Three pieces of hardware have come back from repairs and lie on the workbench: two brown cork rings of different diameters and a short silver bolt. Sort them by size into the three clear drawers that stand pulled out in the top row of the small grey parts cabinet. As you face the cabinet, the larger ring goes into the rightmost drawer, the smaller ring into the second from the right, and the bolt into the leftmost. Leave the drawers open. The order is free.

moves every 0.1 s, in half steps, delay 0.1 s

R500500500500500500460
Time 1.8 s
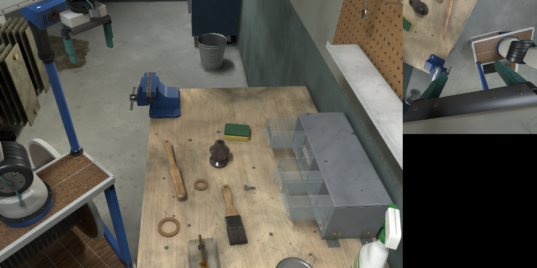C542 R427630478500600500433500426110

R504510491500500500460
R515528476500500500460
R527546460500500500460
R535560446500500500460
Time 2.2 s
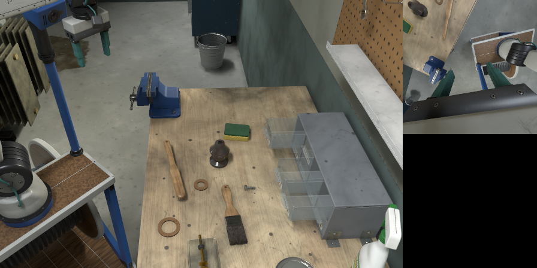C542 R429634475500600500433500426065

R539568437500500500465
R543570435
R544570433
R544568430
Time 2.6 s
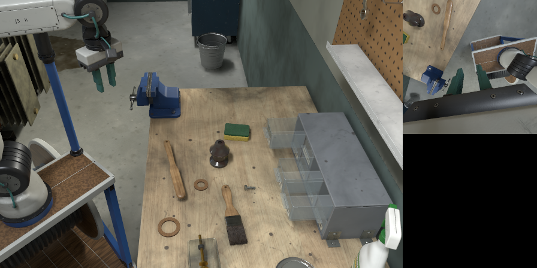C542 R438649461499600501433500426030

R544568430
R545568431
R545570431
R545570431
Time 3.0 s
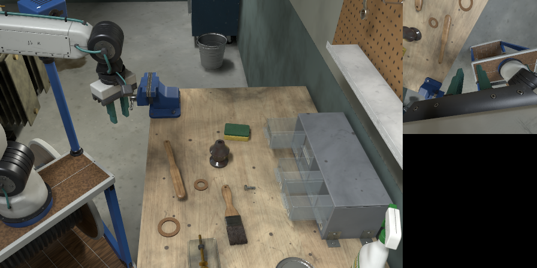C542 R448665445499600501433500426030

R544570433
R543570435
R543572435
R543574435
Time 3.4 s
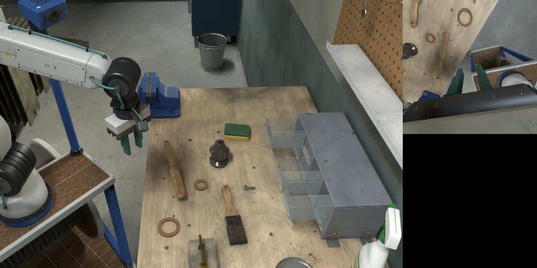C542 R457680430499600501433500426030

R542576436
R540576438
R540580442
R537582446
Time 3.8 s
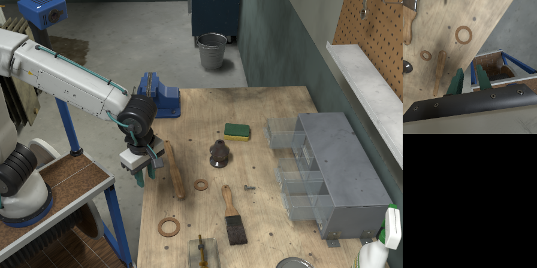C542 R466697416499600501433500426030

R533586448
R530588452
R524580463
R518562476
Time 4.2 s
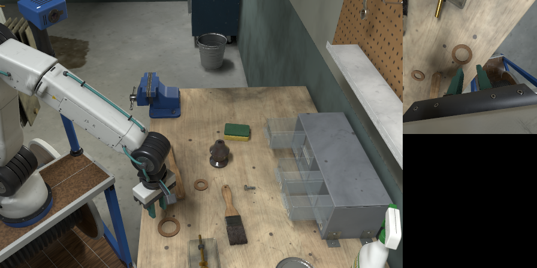C542 R473717405499600500433500426030

R509538487
R504516495
hold
hold
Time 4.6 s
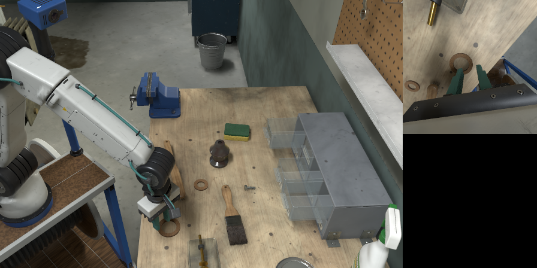C542 R475724402500600500433500426030

hold
hold
R499518502
R497538500
R500544500
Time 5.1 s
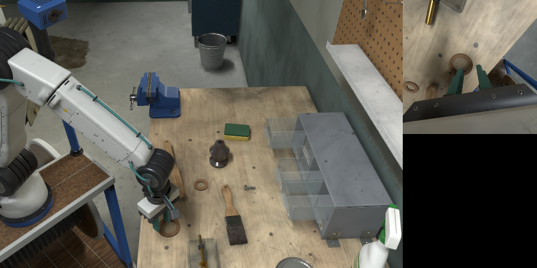C542 R475727403500600500433500426030

R500540500
R500534500
R500522500
R500510500
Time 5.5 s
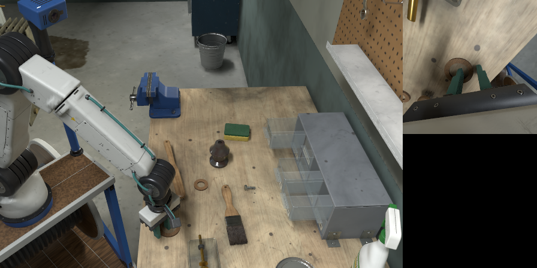C542 R475735403500600500433500426030

hold
hold
R500500500500500500470
hold
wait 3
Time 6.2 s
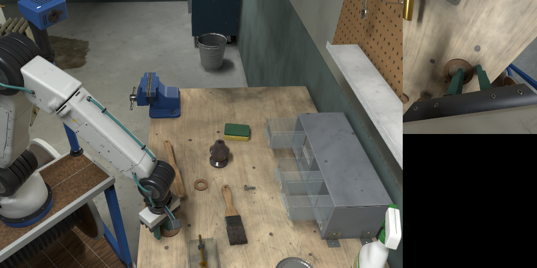C542 R475736403500600500433500426030

hold
hold
hold
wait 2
R500486500
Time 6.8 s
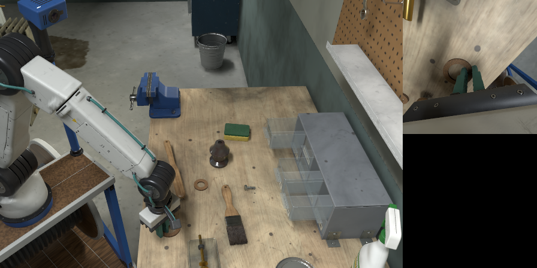C542 R475736403500600500433500426012

R500468500
R502442501500504500500
R504420501500508500500
R512404501500510500500
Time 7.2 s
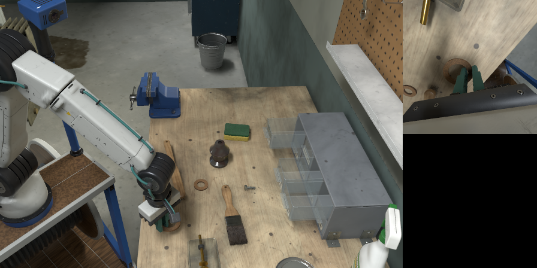C542 R475726403500600500431500427012

R522398501500510500500
R535400503500512500500
R548408503500514500500
R566424504500514500500
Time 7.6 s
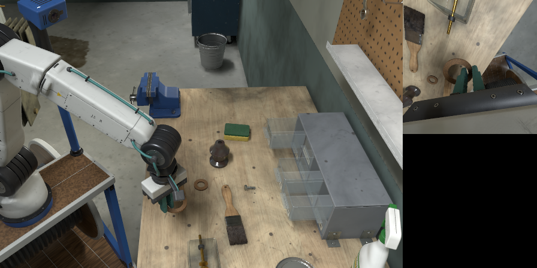C542 R481704403500600500425500434012

R582438506500514500500
R594456507500514500500
R601470507500514500500
R607484506500514497500
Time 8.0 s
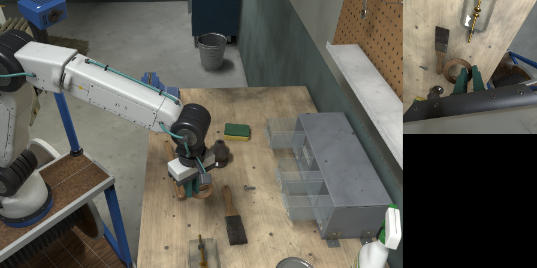C542 R500691404500600500418500443012

R608492508499516494500
R607498506500516490500
R608502508499514484500
R607504506499514482500
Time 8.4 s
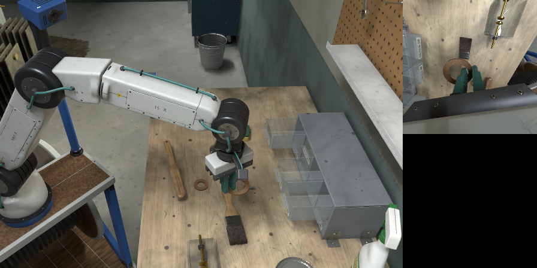C542 R524689406504600499412503453012

R607506506499514482500
R610506506500514480500
R608506508500512480500
R607506506500512480500
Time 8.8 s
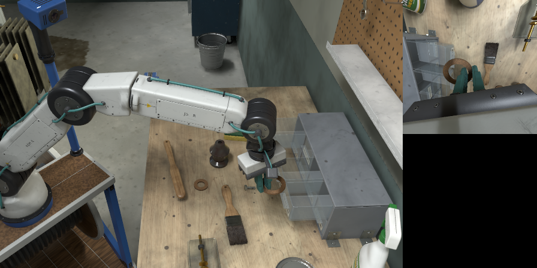C542 R548690407518598497409515462012

R604504507500510483500
R588502505499508487500
R564502504501504491500
R533500502501502496500
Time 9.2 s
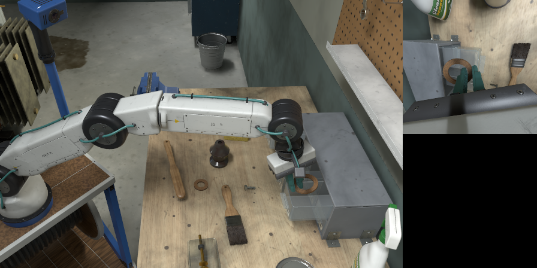C542 R569691409528596496408525469012

hold
hold
hold
R507520498
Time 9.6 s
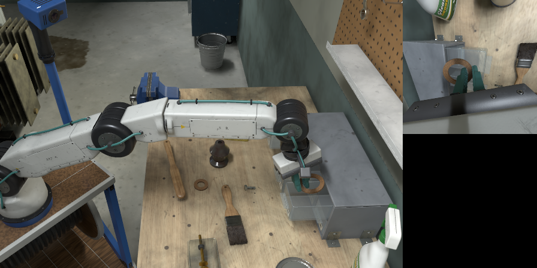C542 R571691409529596496408526469012

R512540497
R518564499
R522570501
R520566500
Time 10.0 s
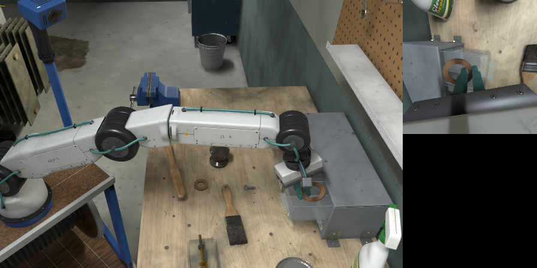C542 R575701408529596496408526469012

R514548501
R509532501
R506522502501500498510
R503508500501500498509
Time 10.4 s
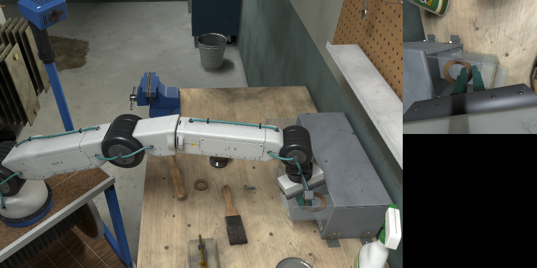C542 R578712409529596496408526469012

hold
hold
hold
hold
hold
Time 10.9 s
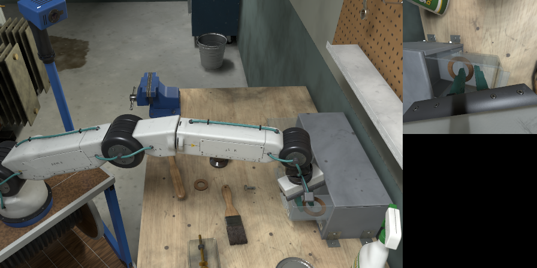C542 R578712408529596496409527470021

hold
R493478500
R486452499
R478424499
R473416500499500502540
R467424508499498502540
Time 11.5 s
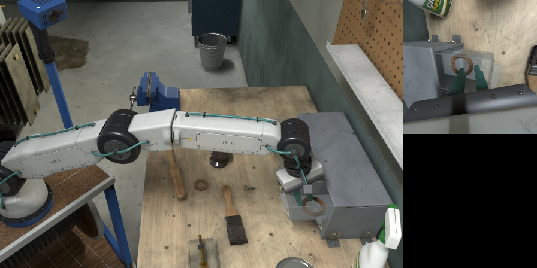C542 R575703408529596496409527470021

R459446519499494502540
R440468535498490506540
R421486547499488512525
R412504552499484514500
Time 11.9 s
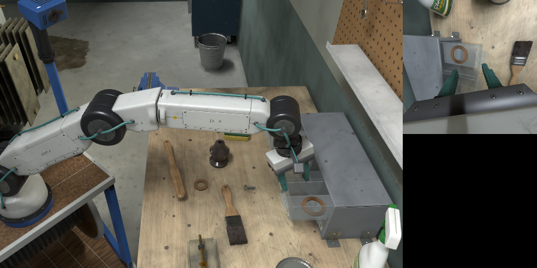C542 R565690413527596496409524465061

R409512553501482516500
R412522552500482517500
R413528551500482517500
R415532552500480517500
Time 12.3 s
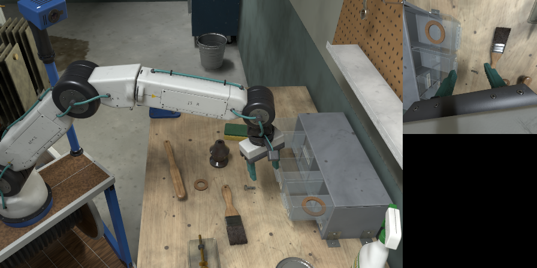C542 R546693424516599499412514454064

R416534547499480514500
R417540549499480514500
R419544547501482513500
R423552548500482510500
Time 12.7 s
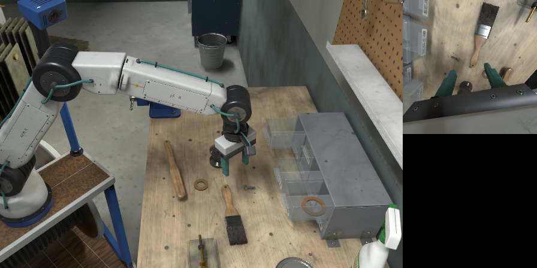C542 R527701436505600500420504441064

R425556544500482507500
R430562541499484504500
R440566535502486501500
R457562525502490501500
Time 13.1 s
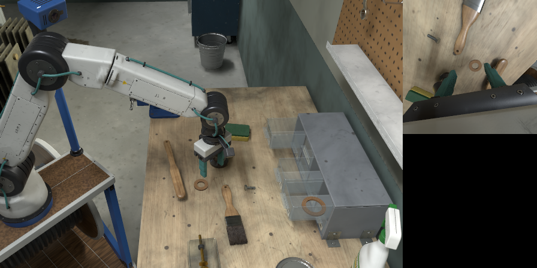C542 R510714445500600499428500430064

R474550516500494500500
R490528507500496500500
hold
R500500500
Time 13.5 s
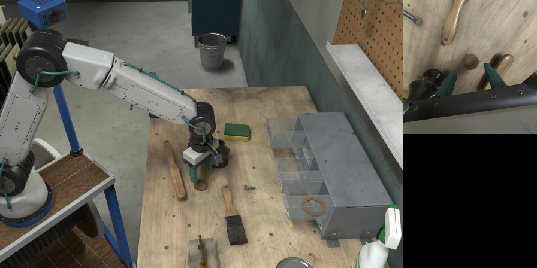C542 R504724450500600500433500426064

hold
R500502500
R501518498
R500534497
R500540497
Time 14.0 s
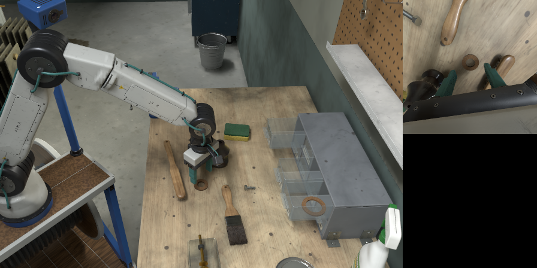C542 R504726449500600500433500426064

R500540500
R500532500
R500520500
R500510500
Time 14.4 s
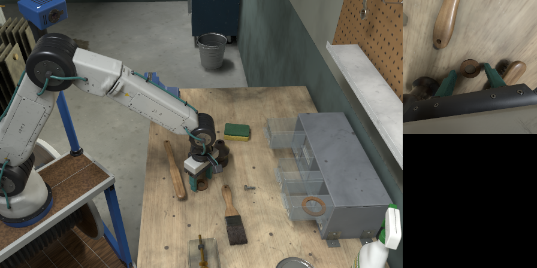C542 R504735449500600500433500426064

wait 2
R500500500500500500460
R500500500500500500460
R500500500500500500460
hold
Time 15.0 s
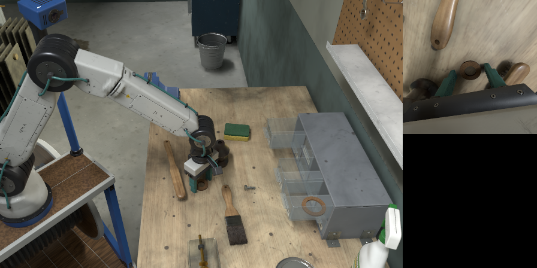C542 R504736449500600500433500426064

hold
R500498500500500500490
R500498500500500500490
R500500500500500500490
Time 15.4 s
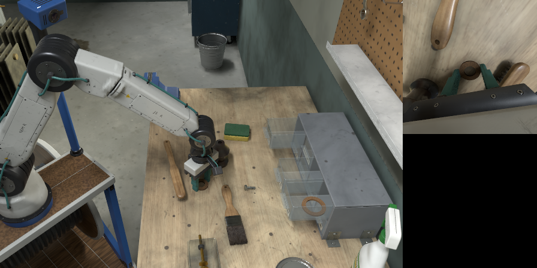C542 R504736449500600500433500426047

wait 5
R498488499
R500472500
R506450499
R514430498500502500500
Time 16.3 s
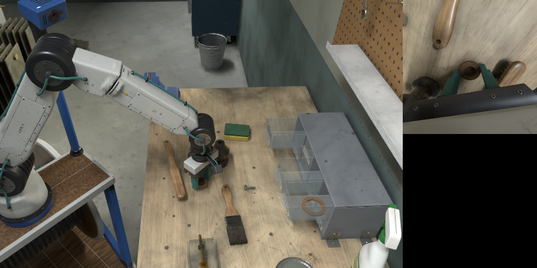C542 R504733449500600500433500426047

R528418493500504500500
R544418490500506500500
R557422487500506500500
R567428487500504497500
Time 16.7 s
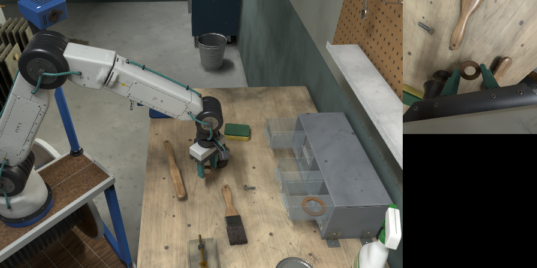C542 R510716448500600500430500428047

R573436484499504494500
R579442483500506490500
R585450483501506488500
R587456482501506486500
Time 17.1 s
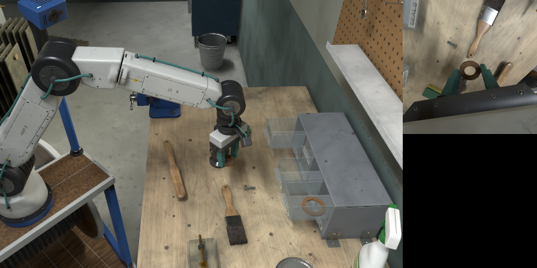C542 R526701444504600500428503431047

R589464481500506483500
R590466482500506483500
R593472481500506483500
R594480480500504483500
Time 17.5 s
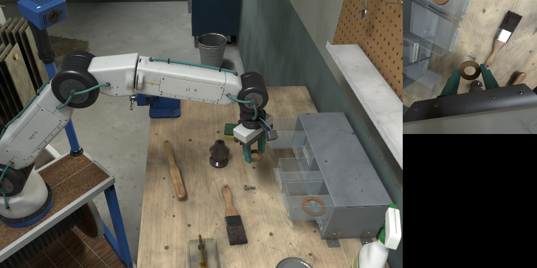C542 R546692440515599500425511434047

R597488479500504483500
R593496481501504486500
R573504484501504488500
R554508487500502490500
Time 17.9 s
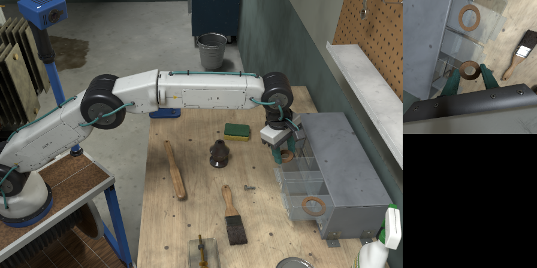C542 R567689436526596500425520437047

R529504494
R510502500
hold
hold
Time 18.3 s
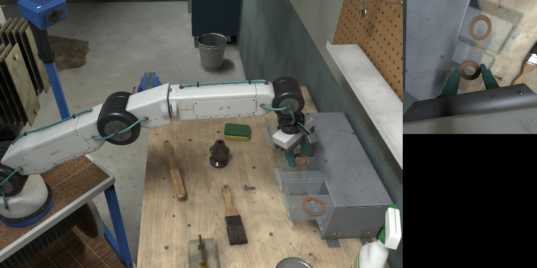C542 R574690434531595499425524438047

R506518502
R516540502500500497500
R523562502
R524570501
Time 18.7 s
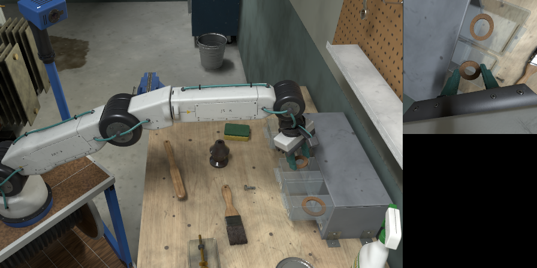C542 R576693434531595499426524438047

R522566501
R516548502501500498500
R512532501
R508522499500500497510
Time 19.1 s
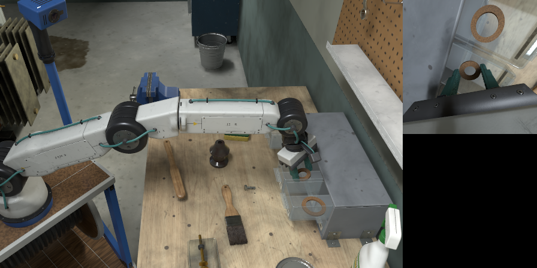C542 R581708435532595499426525438047

R503510500500500497508
R500502500500500500500
R500498500
hold
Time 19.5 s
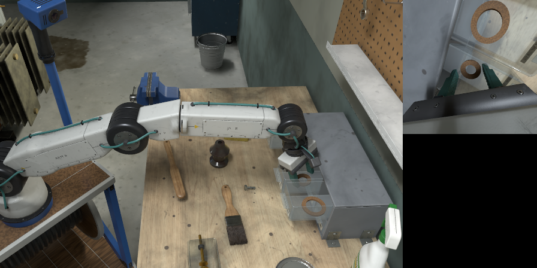C542 R582711434533594499426525438057

hold
hold
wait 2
R493476500
R483452500500500503500
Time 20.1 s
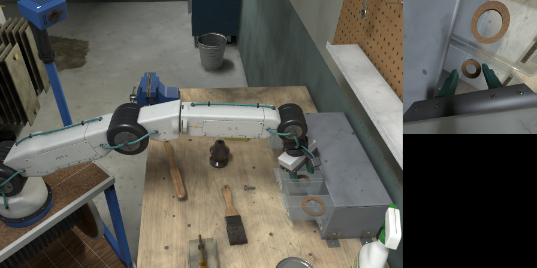C542 R582711434533594499426525438055

R474426498
R471420499499498502477
R462424504495494504500
R456450510492488507500
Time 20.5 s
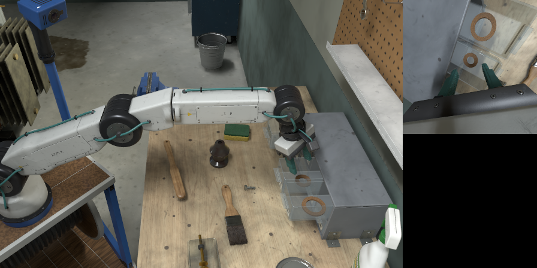C542 R576694434532595499426524436055

R442472515489480509500
R428492517486472512500
R429508520486468512500
R435518517487468511500
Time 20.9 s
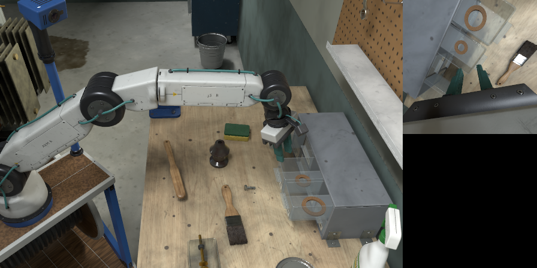C542 R562690438525597495438512423032

R443526517489468512500
R448532517492468511500
R455542514494468505500
R462548512494466501500
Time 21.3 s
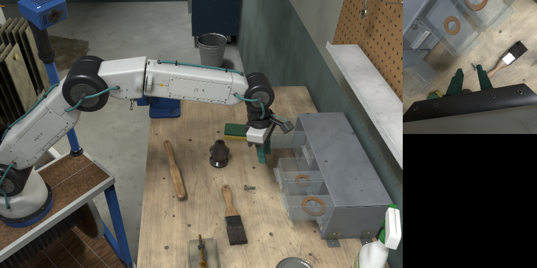C542 R550697442519598493458502409032

R470554510495466496500
R479562512498466493500
R489570509499466494500
R497576508501466496500
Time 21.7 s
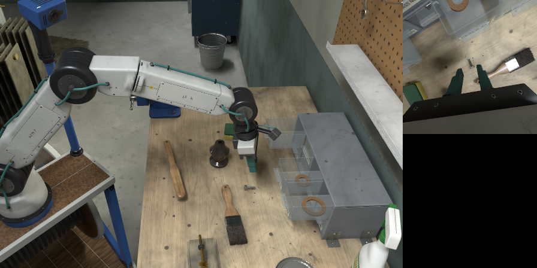C542 R544710444524597496484500401032

R505570504500472497500
R509554501500482500500
R506530502500490500500
hold
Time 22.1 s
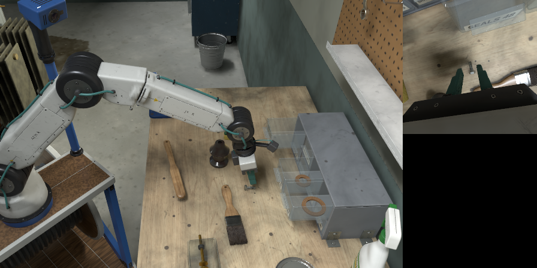C542 R545724445525597500503500400032

hold
hold
R500518500
R500536500500498500500
R500544500500496500500
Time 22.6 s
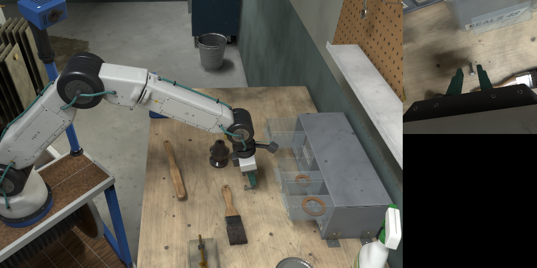C542 R545725445526597500503500400032

R498540499
R500532500
R500520500
hold
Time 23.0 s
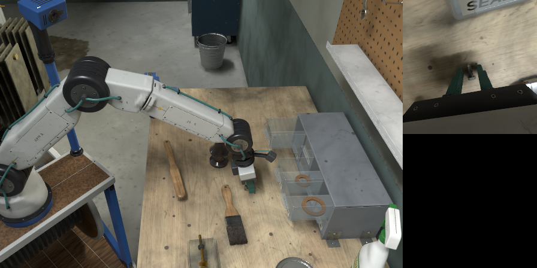C542 R545734445526597501505500400032

R498502499
R498500499500500500468
R500500500
hold
hold
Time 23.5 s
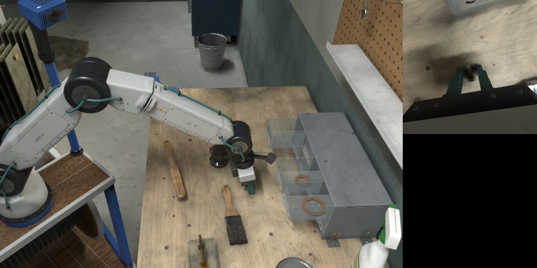C542 R545735445526597501505500400032

hold
hold
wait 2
R500488500
R500472500
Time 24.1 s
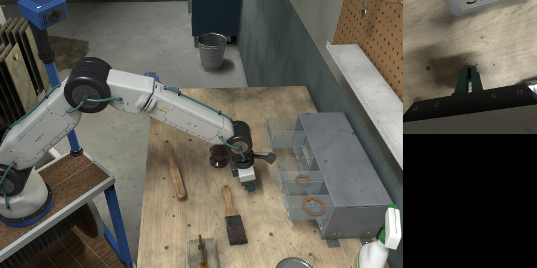C542 R545735445526597501505500400008

R502446504
R506426509
R511410518
R517408527
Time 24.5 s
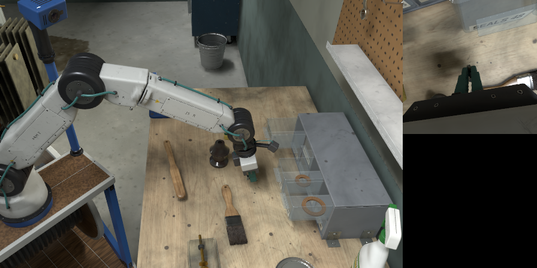C542 R546722446526597501505500400008

R522406538
R529412546
R534420552
R538428560
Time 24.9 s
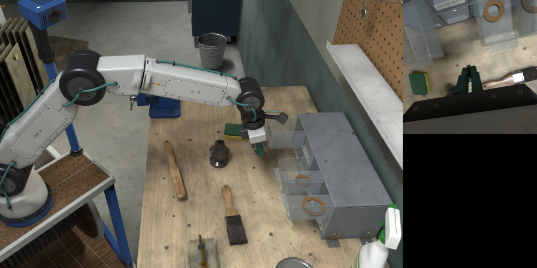C542 R552701455526597501505500400008

R543438566
R546450573
R549472575502500497500
R549494575502500494500
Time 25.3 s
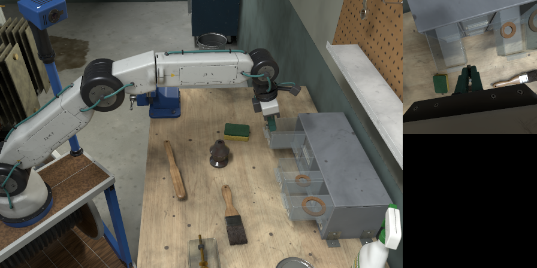C542 R561689471526597501505500400008

R540514561502500494500
R528524543
R515516521
hold
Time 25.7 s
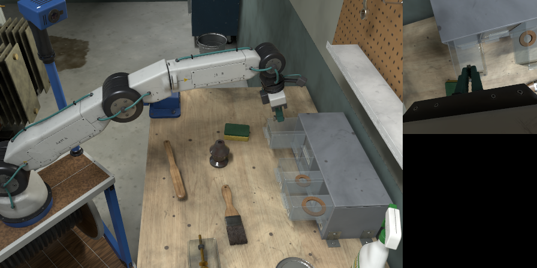C542 R569692483529596502505501400008

hold
R500500500
R500502500
R504520501
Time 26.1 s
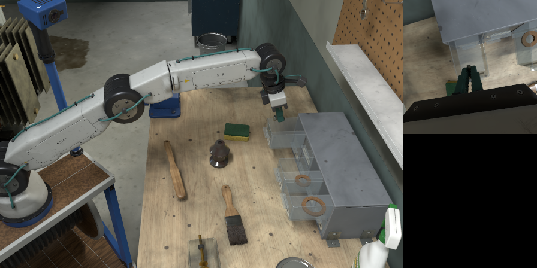C542 R569692483529596502505501400008

R510538500
R516560499
R520572500
R520566500
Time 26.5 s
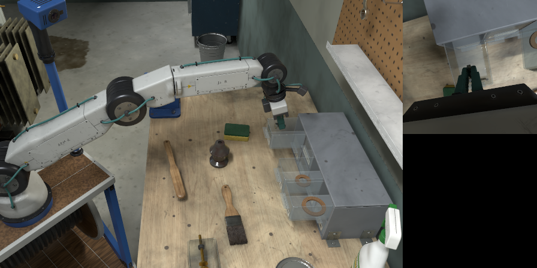C542 R572702483529596502505501400008

R514548501500500497500
R512532501
R507520500500500500514
R503510500
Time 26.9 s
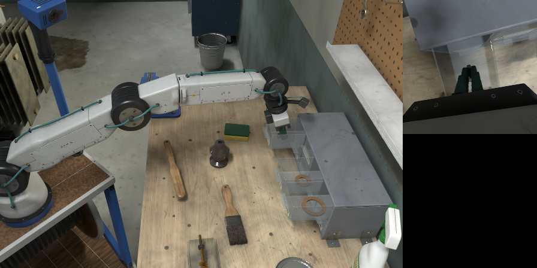C542 R575712483530595502505500400008

R500502500
hold
hold
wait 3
R493478500
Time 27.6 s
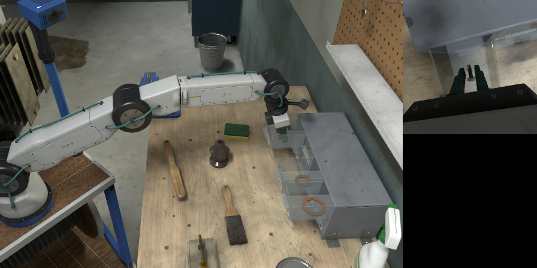C542 R575713483529596502505500400022

R486454499
R478428499
R473416500500500500540
R464408498499500502540
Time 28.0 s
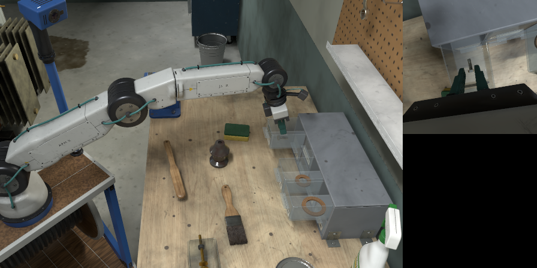C542 R573704483529596502505500400022

R455414497499500504540
R441424496499500504540
R431436496499500504540
R438452497499500504540
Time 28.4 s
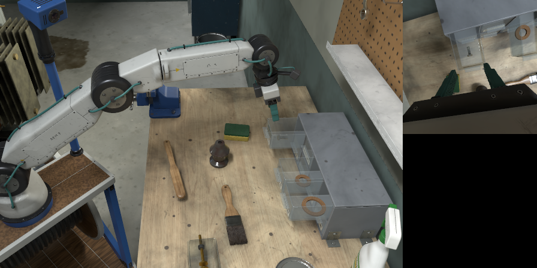C542 R560683482527596501505500400076

R455470497500500503525
R476484499
hold
hold
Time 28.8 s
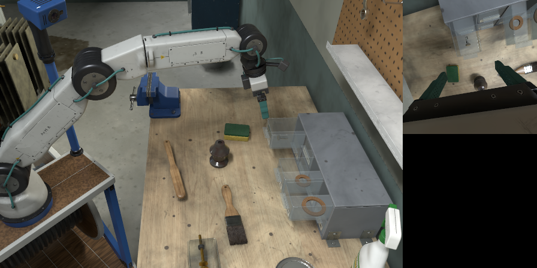C542 R552677482526597502505500400110

hold
hold
hold
hold
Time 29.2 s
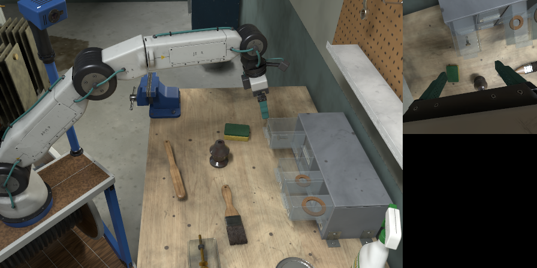C542 R552677482526597502505500400110

hold
hold
hold
hold
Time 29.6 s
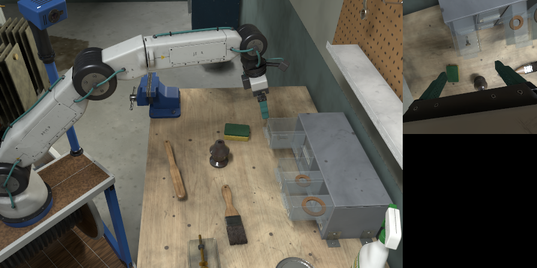C542 R552677482526597502505500400110

done
